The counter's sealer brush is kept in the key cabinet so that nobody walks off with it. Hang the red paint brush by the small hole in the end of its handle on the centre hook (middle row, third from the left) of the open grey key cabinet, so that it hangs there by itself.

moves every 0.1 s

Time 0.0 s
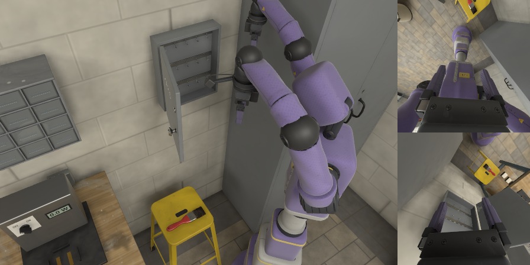C548 R553652496500600500475500403068e582630454 L533654406500600500525500597068e559625360

R502500497 L501500498
R502501497 L501501498
R501503498e495507502 L502503498e493507501
R501506498e492512501 L502506498e489512499
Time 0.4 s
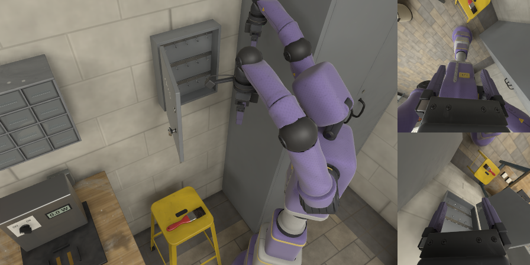C548 R553653496500600500474500403068e581630453 L533656406500600500525500597068e559626359

R501510498e492515500 L500510498e489516500
R501513497e493517500 L500513497e490519500
R502516497e494520501 L502516498e490522501
R502519497e494522501 L502518498e490525501
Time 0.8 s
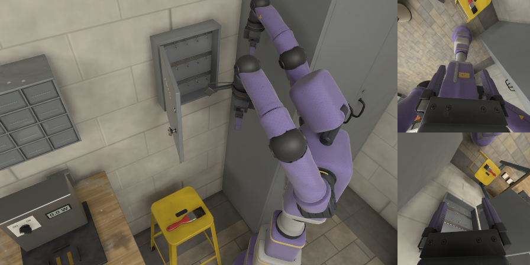C548 R553659496500600500475500403068e579637452 L533662406500600500525500597068e555634358

R502521498e493523499 L502521498e490526500
R502524498e492522497 L501524498e490526499
R502524497e493522497 L501525498e490526499
R501522497e494523499 L501523498e492526500
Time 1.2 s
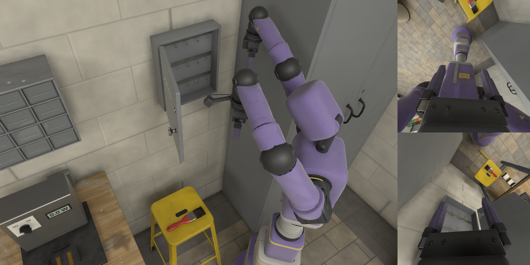C548 R553670496500600500475500403068e576646450 L533673406500600500525500597068e551645357

R501520498e494524502 L502520498e494524502
R502519498e495524502 L502519498e494524503
R502519498e495524502 L501519498e494524503
R501520498e495523502 L501520498e494524502
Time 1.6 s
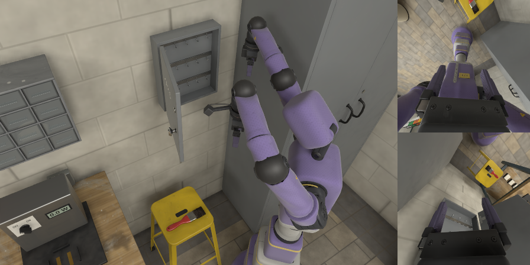C548 R553679496500600500474500403068e574655450 L533682406500600500525500597068e549655357

R501519497e496523502 L501519498e494523502
R501519497e495523501 L501519498e494524502
R502519498e495523502 L501519498e494524503
R502521498e495523501 L501520498e494524502
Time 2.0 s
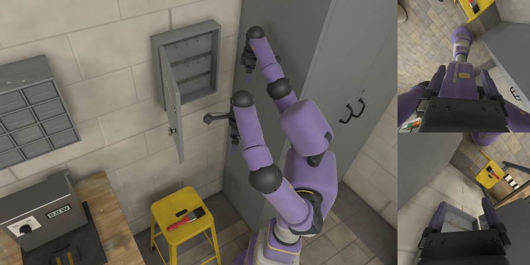C548 R553687496500600500475500403068e573665450 L532689406500600500525500597068e546665357

R502520498e496523502 L502520498e495523502
R501519498e496523503 L502520498e495523503
R501520498e495523502 L501521498e494524502
R501521498e495523501 L501521498e494524502
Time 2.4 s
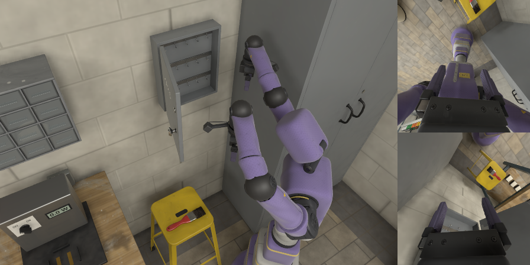C548 R553697496500600500475500403068e571674449 L532700406500600500525500597068e545675357

R501520498e496523502 L501519498e495523503
R502519498e497522502 L501518498e495523503
R502518498e497522502 L501519499e495523503
R501520498e495522501 L502521499e494524502
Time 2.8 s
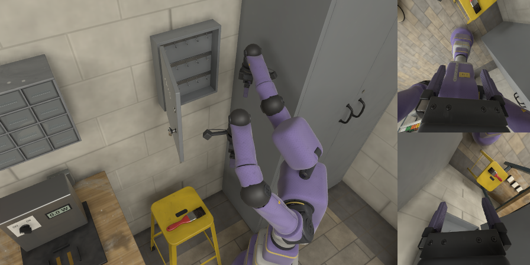C548 R553706496500600500475500403068e570683449 L532708406500600500525500597068e543685357

R501521498e495522501 L502521498e494523502
R501519498e496522502 L501520498e495523502
R502518498e497522502 L501519498e496522503
R502520498e496522501 L501520498e496522502
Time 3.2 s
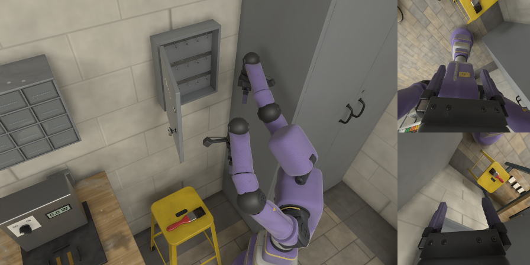C548 R553715496500600500475500403068e569692449 L533717406500600500525500597068e541694357

R501520498e496522501 L501519498e496522502
R501520498e496522501 L501520498e496522502
R501519498e496522502 L501519498e497522502
R501518498e496522502 L501519499e497521502
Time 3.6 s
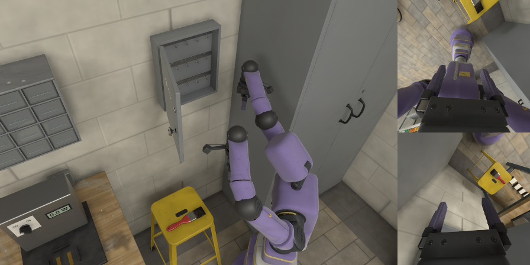C548 R553724496500600500475500403068e568701448 L532726406500600500525500597068e540704357

R501519498e496521501 L501519499e497521502
R502520498e496521501 L501519498e496521502
R502520498e495522501 L501520498e496522501
R501520498e495522501 L502521498e496522501
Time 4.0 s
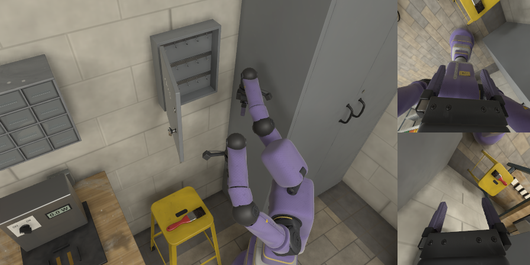C548 R553733496500600500475500403068e566710448 L532735406500600500525500597068e539713357

R501520498e495522502 L502520498e496522502
R502520498e495523502 L501520499e496522502
R502520498e495523501 L501520499e496522502
R501519498e495522502 L502520498e496522502
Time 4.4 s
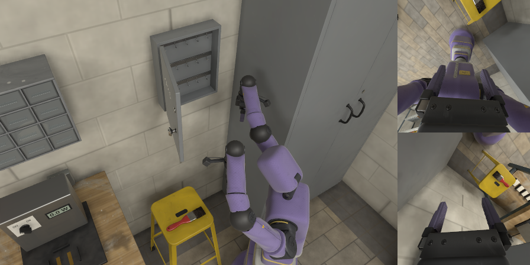C548 R553742496500600500475500403068e565719447 L532744406500600500525500597068e537722357

R501518498e496522502 L502519498e496521502
R501516498e497521503 L501517498e497521503
R502514498e498520504 L501514499e498519504
R502511499e498515503 L502510499e498514503
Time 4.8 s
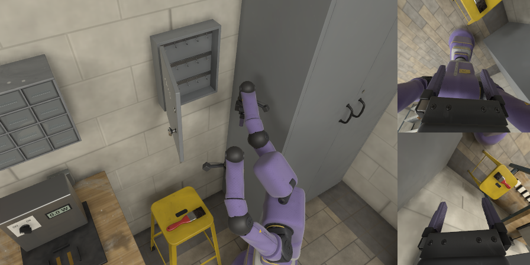C548 R553748496500600500475500403068e564728448 L533751406500600500525500597068e537730357

R502507498e497510502 L502507498e498509501
R502504498e497506501 L501504498e498506501
L501502498
hold
hold
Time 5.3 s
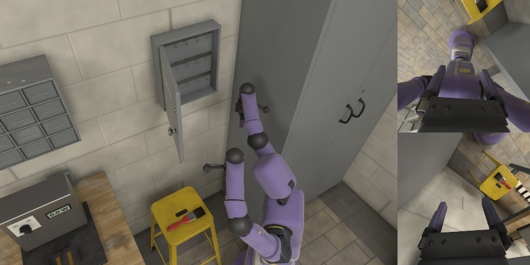C548 R554750496500600500475500403068e564730448 L533753406500600500525500597068e537733357

R492507495500494501500 L500500496
R483515491499486502500 L499500494
R473523486498478504500 L498500490
R466529483498472506500 L498500487
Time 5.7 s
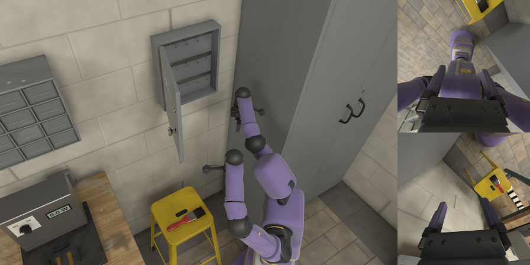C548 R546756493497600498494498400068e560732444 L532753404500600500525500597068e536733355

R463532481499469506500 L498500484e500500487
R463532480500469507500 L497500483e501500485
R464532480500468508500 L497500483e500501486
R464532480500468508500 L497500483e500502487
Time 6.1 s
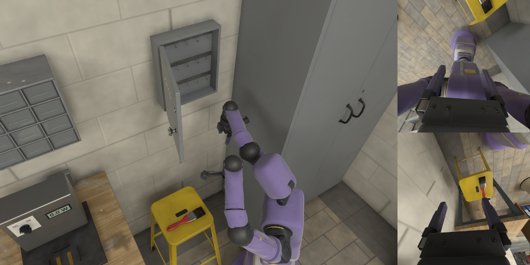C548 R530771485489599493541498409068e554735436 L530753397500600500525500597068e536733349

R464532480501467508500 L498500484e500502488
R465532479502467509500 L498500486e500501490
R466532478503467510500 L499500490e500501493
R466532478504466511500 L500500494e500501496
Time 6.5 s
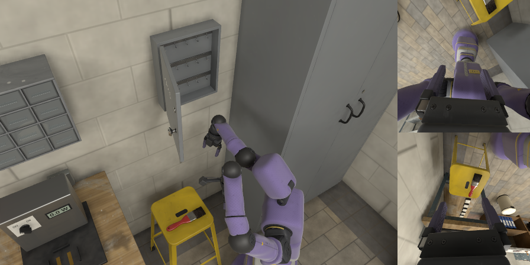C548 R514786476481598488580508440068e550740432 L529753392500600500525500597068e537733344

R466533478504465512500 L500500497
R467533477505465512500
R468533476506465513500e491513500
R468533475507465514500e491514502
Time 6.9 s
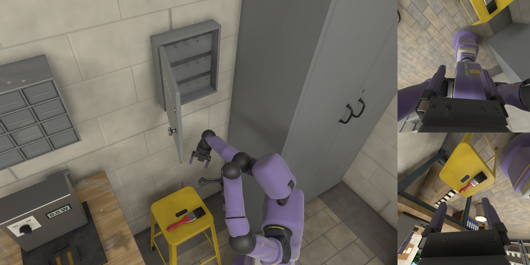C548 R499801466472595483596526490068e546745430 L529753391500600500525500597068e538733343

R469532475508464514500
R470533474509464515500
R471533473510464516500
R472533472511464517500
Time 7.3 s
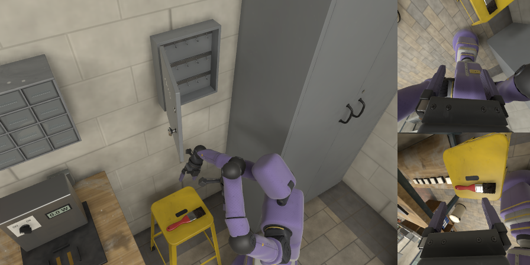C548 R485816454464590477579543544068e542752430 L529753391500600500525500597068e538733343

R473532471512464518500
R474533470513463519500
R475533469515463520500
R476532469516464521500
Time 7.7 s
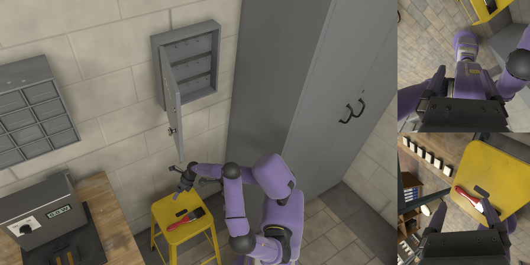C548 R473832441455584471529544585068e538764429 L529753391500600500525500597068e538733343

R478532468517464522500
R481531467517465522500e495544498
R484528469517468521500e498544499
R487525472516472520500e502542502
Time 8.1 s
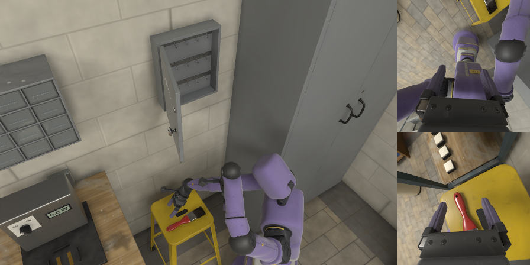C548 R464846427446577466470521593068e536781427 L529753391500600500525500597068e538733343

R491518478513478516500e504536504
R495512484510485511500e504529506
R499505492505492507500e503518506
R502500498501497503500e502509504
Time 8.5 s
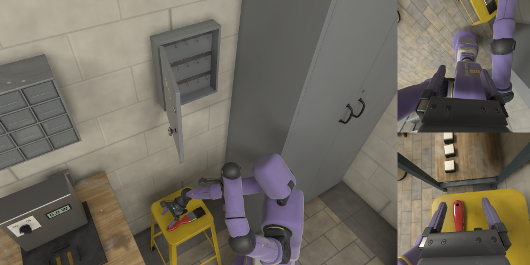C548 R460853420442572463447500585068e537792428 L529753391500600500525500597068e538733343

hold
hold
L502499500
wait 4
L502500501
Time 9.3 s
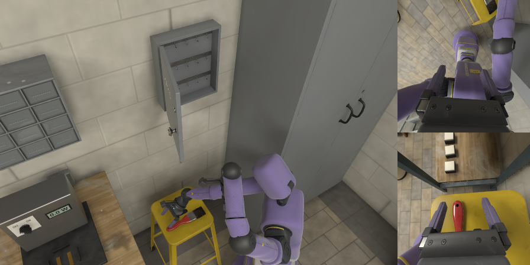C548 R460853420441572463446500584068e537792428 L529753391500600500525500597068e538733343

L503500501
hold
L502499500
hold
hold
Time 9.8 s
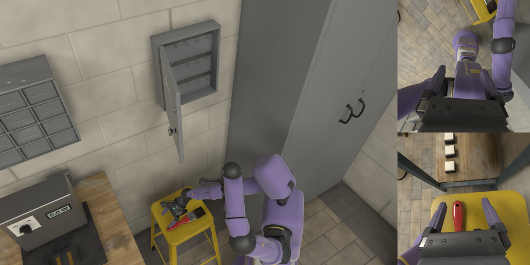C548 R460853420441572463446500584068e537792428 L529753391500600500525500597068e538733343

R510504499501499500500e500496500
R517510496501499499500e498493497
R519515494501498498500e500500498
R517519495501497498490e503510500
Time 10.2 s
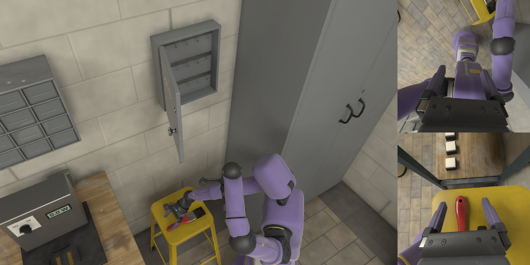C548 R464857418443573463445500583068e537790426 L529753391500600500525500597068e538733343

R513519497e503516501
R509516498500500499480e504518502
R506511499500500500500e505517504
R505507500
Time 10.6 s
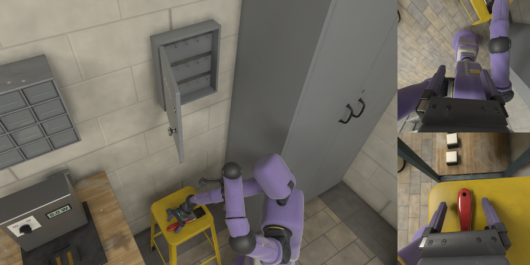C548 R467865417445574462444500583068e538796426 L529753391500600500525500597068e538733343

R505503500
R504500500
hold
R503498500500500500460
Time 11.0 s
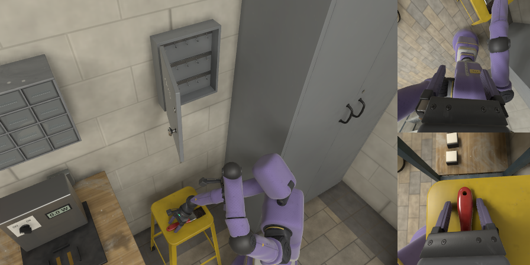C548 R467866417445574462444500583048e539798427 L529753391500600500525500597068e538733343

R504498500500500500460
R504498501500500500466
hold
hold
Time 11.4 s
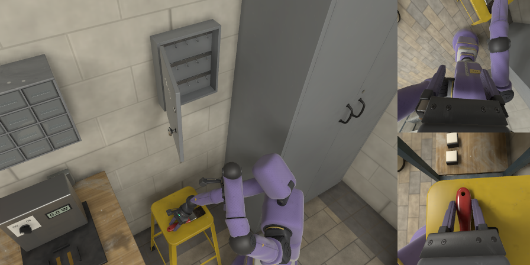C548 R467866417445574462443500582030e539798427 L529753391500600500525500597068e538733343

hold
hold
R503491507499501500500
R501483517499502501500
R501476526499504502500e496480500
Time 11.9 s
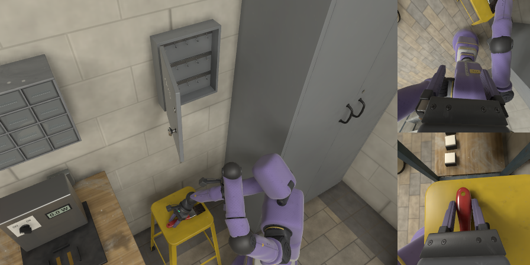C548 R467862422443573463445500584030e538794428 L529753391500600500525500597068e538733343

R503470533498506504500
R505466537498508505500
R507465539497509505500
R510465539497510506500
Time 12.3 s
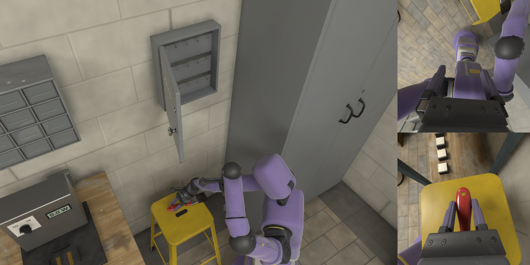C548 R468848438433567468456500590030e536781428 L529753391500600500525500597068e538733343

R513466539497512508500
R515466538497513508500
R517466538497513508500
R520467538497513509500e503478511 Le498501502
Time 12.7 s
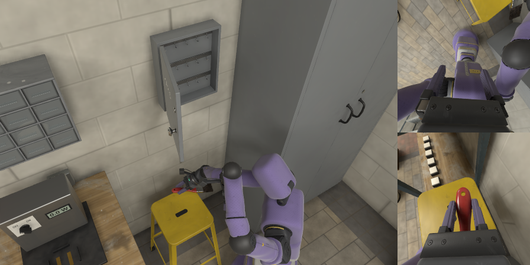C548 R475833455420557479475500597030e536770429 L529753391500600500525500597068e538733343

R522469535498513509500e504479512
R520475529499512507500e504482511
R516481521499509506500e503489509
R509490511e501497506
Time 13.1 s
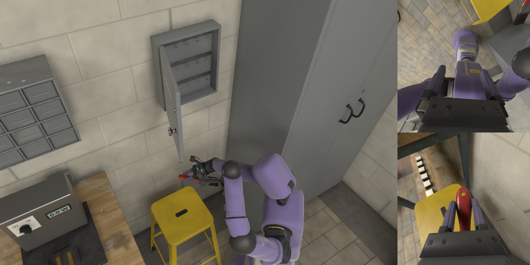C548 R482824466413548491489500599030e538761433 L529753391500600500525500597068e538733343

R503496503e500500503
hold
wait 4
R502499499
hold
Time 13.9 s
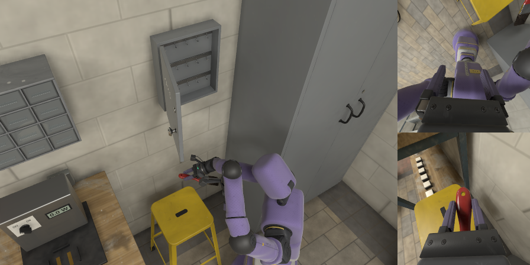C548 R482823467412547491490500599030e538761433 L529753391500600500525500597068e538733343

hold
hold
R502497500 L502498500
R502492500e498506490 L502493500e499495502
R501485499e497507483 L502486499e500488501
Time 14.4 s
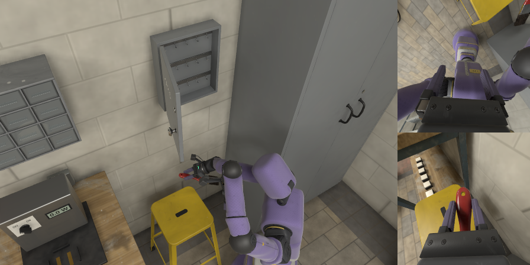C548 R483821467412547491490500599030e538761431 L529751391500600500525500597068e538732343

R501479498e499500486 L502481499e501482501
R502475499e502490493 L502476499e502480503
R501474500e503483497 L502474500500500501500e503479504
R501476500e503482500 L501476500e503479503
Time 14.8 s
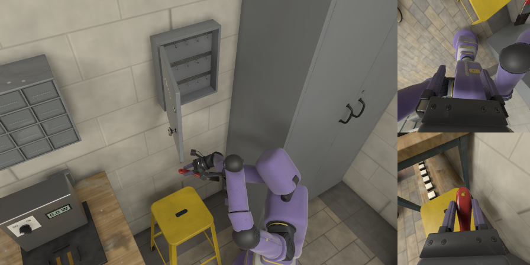C548 R483811467412547491490500599030e539757427 L530741391500600500525500597068e540722344

R501478500e502482501 L501479500e501480502
R501480500e502483501 L501480500e499482502
R501478500e502482501 L501478500e500480502
R502477499e502481501 L501477500e501479502
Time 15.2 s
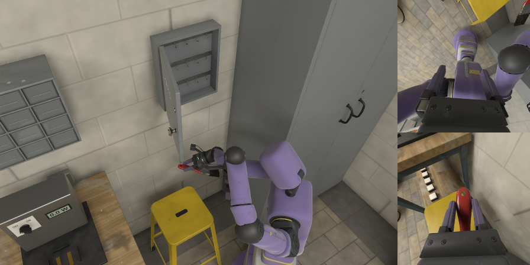C548 R482801467412547491490500599030e540748426 L530732391500600500525500597068e541713344

R502477499e502482501 L502478499e501479502
R501478500e502483501 L502479499e500481502
R501479500e502483502 L501480500e499481502
R501480500e502483502 L500480500e499481503
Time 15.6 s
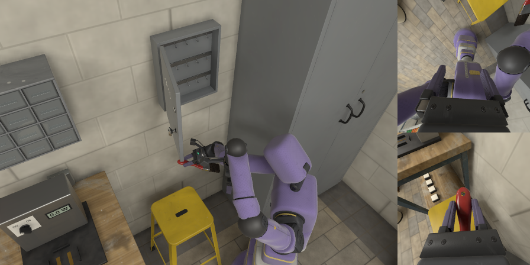C548 R482792467412547491490500599030e541740426 L530722391500600500525500597068e542703344

R502482500e502484502 L501482500e499482502
R502487499e501487503 L501487500e498484500
R501493499 L501493500e497492500
L501498499500500499500e497499502
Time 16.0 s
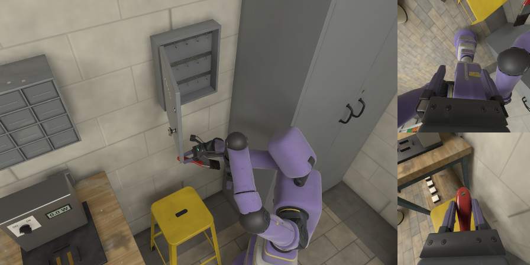C548 R482786467412547491490500599030e542734427 L529717391500600500525500597068e542696344

hold
hold
hold
R507489505500503502500e501492503
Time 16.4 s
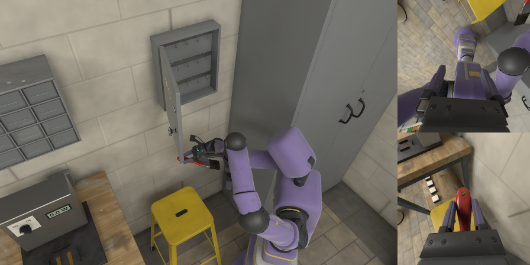C548 R482787467412547491490500599030e542734427 L529717391501600500525500597068e542696344

R511477512500506504500e503481506
R514466518500508505500e506471510
R516459522500509506500e508470508
R515455524500510507500e509474504
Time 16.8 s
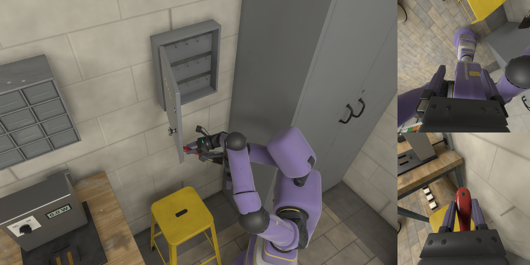C548 R488773474409541501501500600030e544722429 L529716391501600500525500597068e542696344

R514454524500511507500e509478501
R512453523501512507500e510479499
R511452523502512506500
R511452523501512506500
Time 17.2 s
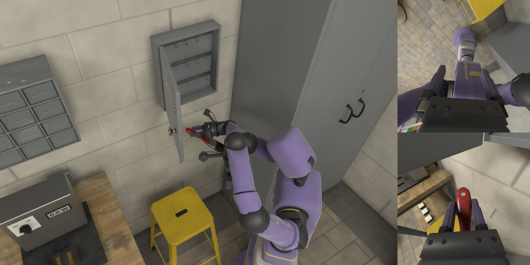C548 R493753485407531518519500598030e549712428 L529717391501600500525500597068e542697344

R510452523502512507500
R508452523502513506500e510485498
R507452523502514506500e510485499
R506452524503515506500e508489499
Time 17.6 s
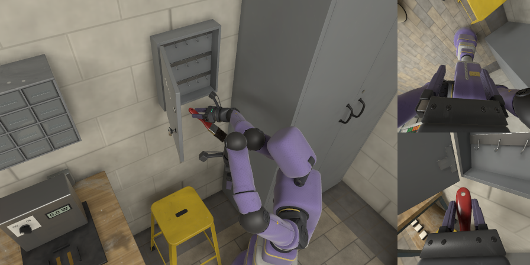C548 R496732496410522536537500593030e554705427 L529716391501600500525500597068e542696344

R505452524503516506500e507492500
R504454524503516506500e505495502
R503455524504517505500e503496505
R501458523504517505500e502497508
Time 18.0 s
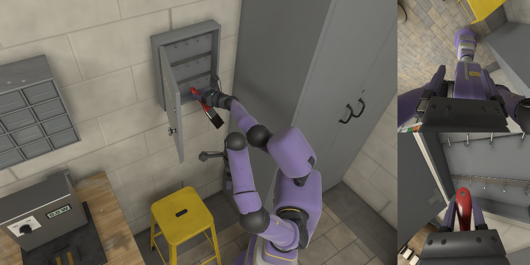C548 R497712507420513558559500581030e557701427 L529716391501600500525500597068e542696344

R500463521504517504500e501498512
R499468521504518504500e502498517
R497472520504517503500
R497477516504515503500
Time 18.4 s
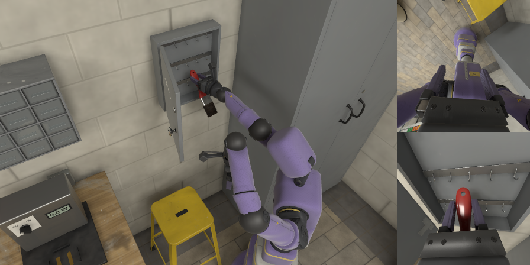C548 R496698517437506578578499563030e560698435 L529717391501600500525500597068e542696344

R499480512504512503500
R499488509502509502500e498506522
R500494506501507501500e492511513
R499499502
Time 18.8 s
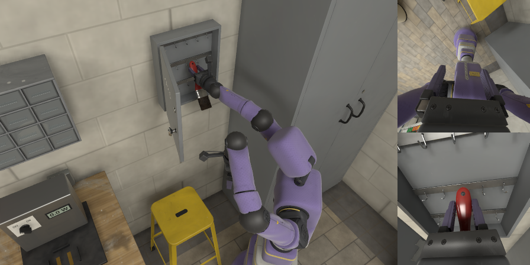C548 R495692522450501586586500550030e562698444 L529716391500600500525500597068e542696344

R500501500501501500500
R501501500
R502501499
hold
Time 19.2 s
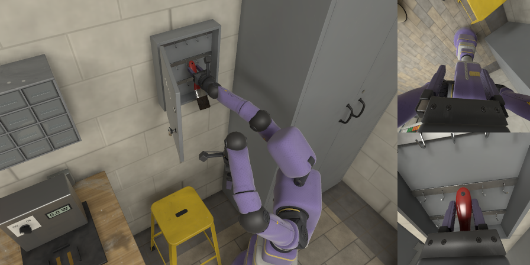C548 R494692523451500587587500549030e561699445 L529716391500600500525500597068e542696344

Re495505501
hold
R501500498
hold
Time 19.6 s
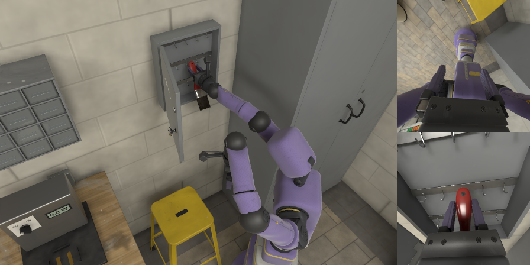C548 R494693523451500587587500549030e560700444 L529716391501600500525500597068e542697344

hold
hold
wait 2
R503500497
R504500496
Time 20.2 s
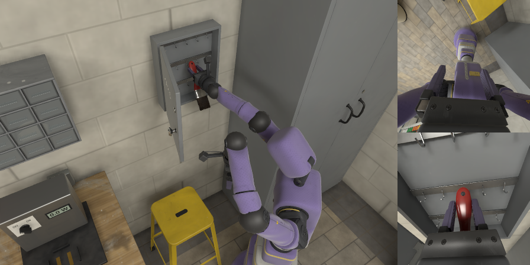C548 R494693523450500587587500550030e560700444 L529716391501600500525500597068e542697344

hold
R502500498
hold
hold
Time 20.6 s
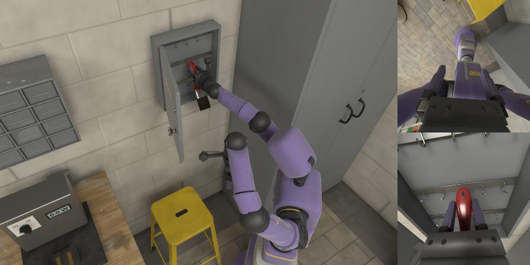C548 R495693522450500587587500550030e560700443 L529716391500600500525500597068e542697344

R500502499499500501500
R497505499
R497506501
R498506503
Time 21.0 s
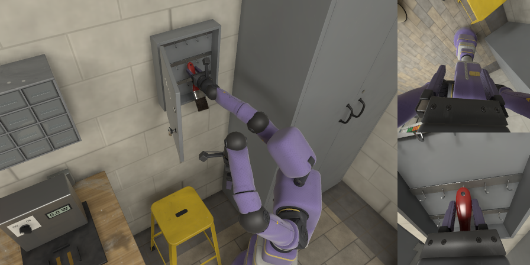C548 R493695523451501587587501549030e559701445 L529716391500600500525500597068e542697344

R499506504
R500506504
R500506504501499500500
R499505504503500501500
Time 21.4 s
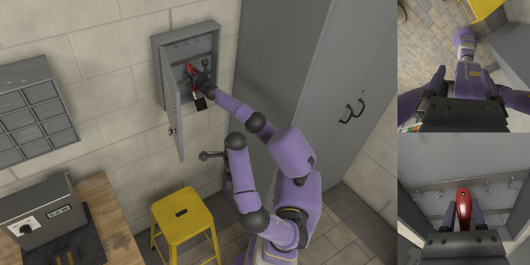C548 R491698526450500587587500550030e558704447 L529716391500600500525500597068e542697344

R499506504506500504500
R501505503510500506500 L501500499
R501503502512501507500
R502502501513501508500
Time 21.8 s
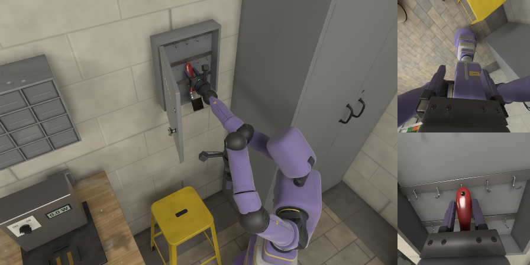C548 R490699529452482586587501549030e548716444 L529716391500600500525500597068e542697344

R502501500514500508500
R501501499515500508500
R501501500515500508500
R502501500513500507500
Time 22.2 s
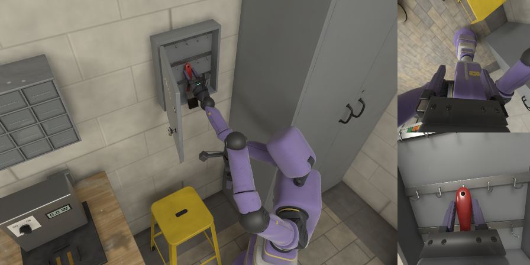C548 R489700529455459579587501550030e544737448 L529716391500600500525500597068e542696344

R503501500508500504500
R503500498
hold
R504499497500500501500
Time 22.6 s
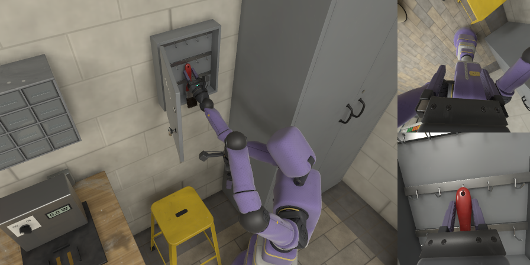C548 R489700530455455577587500550030e544740451 L529716392500600500525500597068e542697344

hold
R504499497500500500524
hold
hold
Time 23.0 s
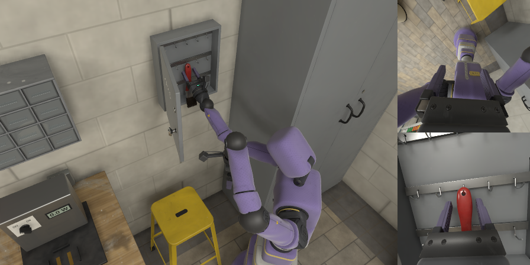C548 R489701529455455577586500550046e544741451 L529716391501600500525500597068e542697344

hold
R504499498500500500514
R506502494
R509506488
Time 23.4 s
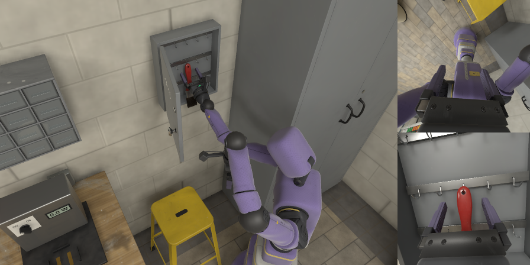C548 R490701528455455577586500550068e544742450 L529716391500600500525500597068e542696344

R515511480501501500500
R520514474e500538479
R523516471e505542481
R524517470e509541483
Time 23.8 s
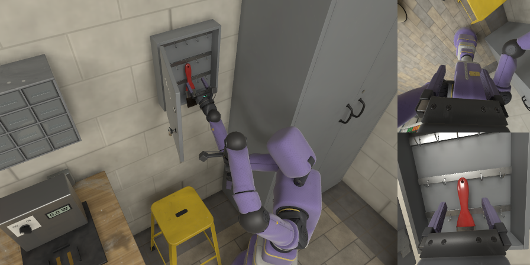C548 R498708516455455577587500550068e544759442 L529716391501600500525500597068e542696344

R522515475e510533487
R517511482e509522491
R511505490500500501500e505511495
Re501502498
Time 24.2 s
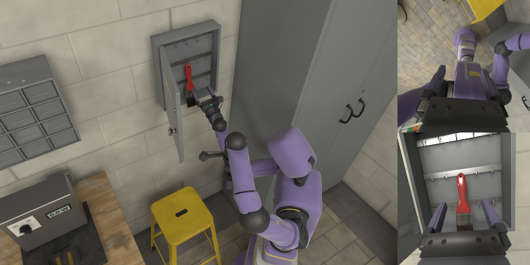C548 R503712510455454577586501550068e549770438 L529717391501600500525500597068e542696344

hold
hold
hold
R502499499
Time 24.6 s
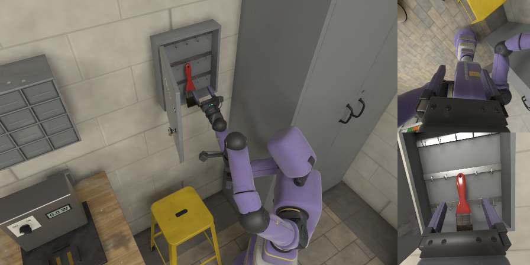C548 R503712510456454577586501550068e549770438 L529717391501600500525500597068e542696344

hold
R502499500
hold
hold
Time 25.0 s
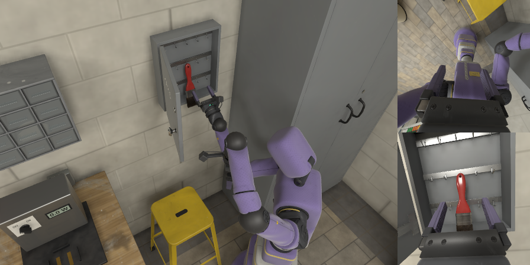C548 R503712510456454577587501550068e549770438 L529716391501600500525500597068e542696344

R502499500
done
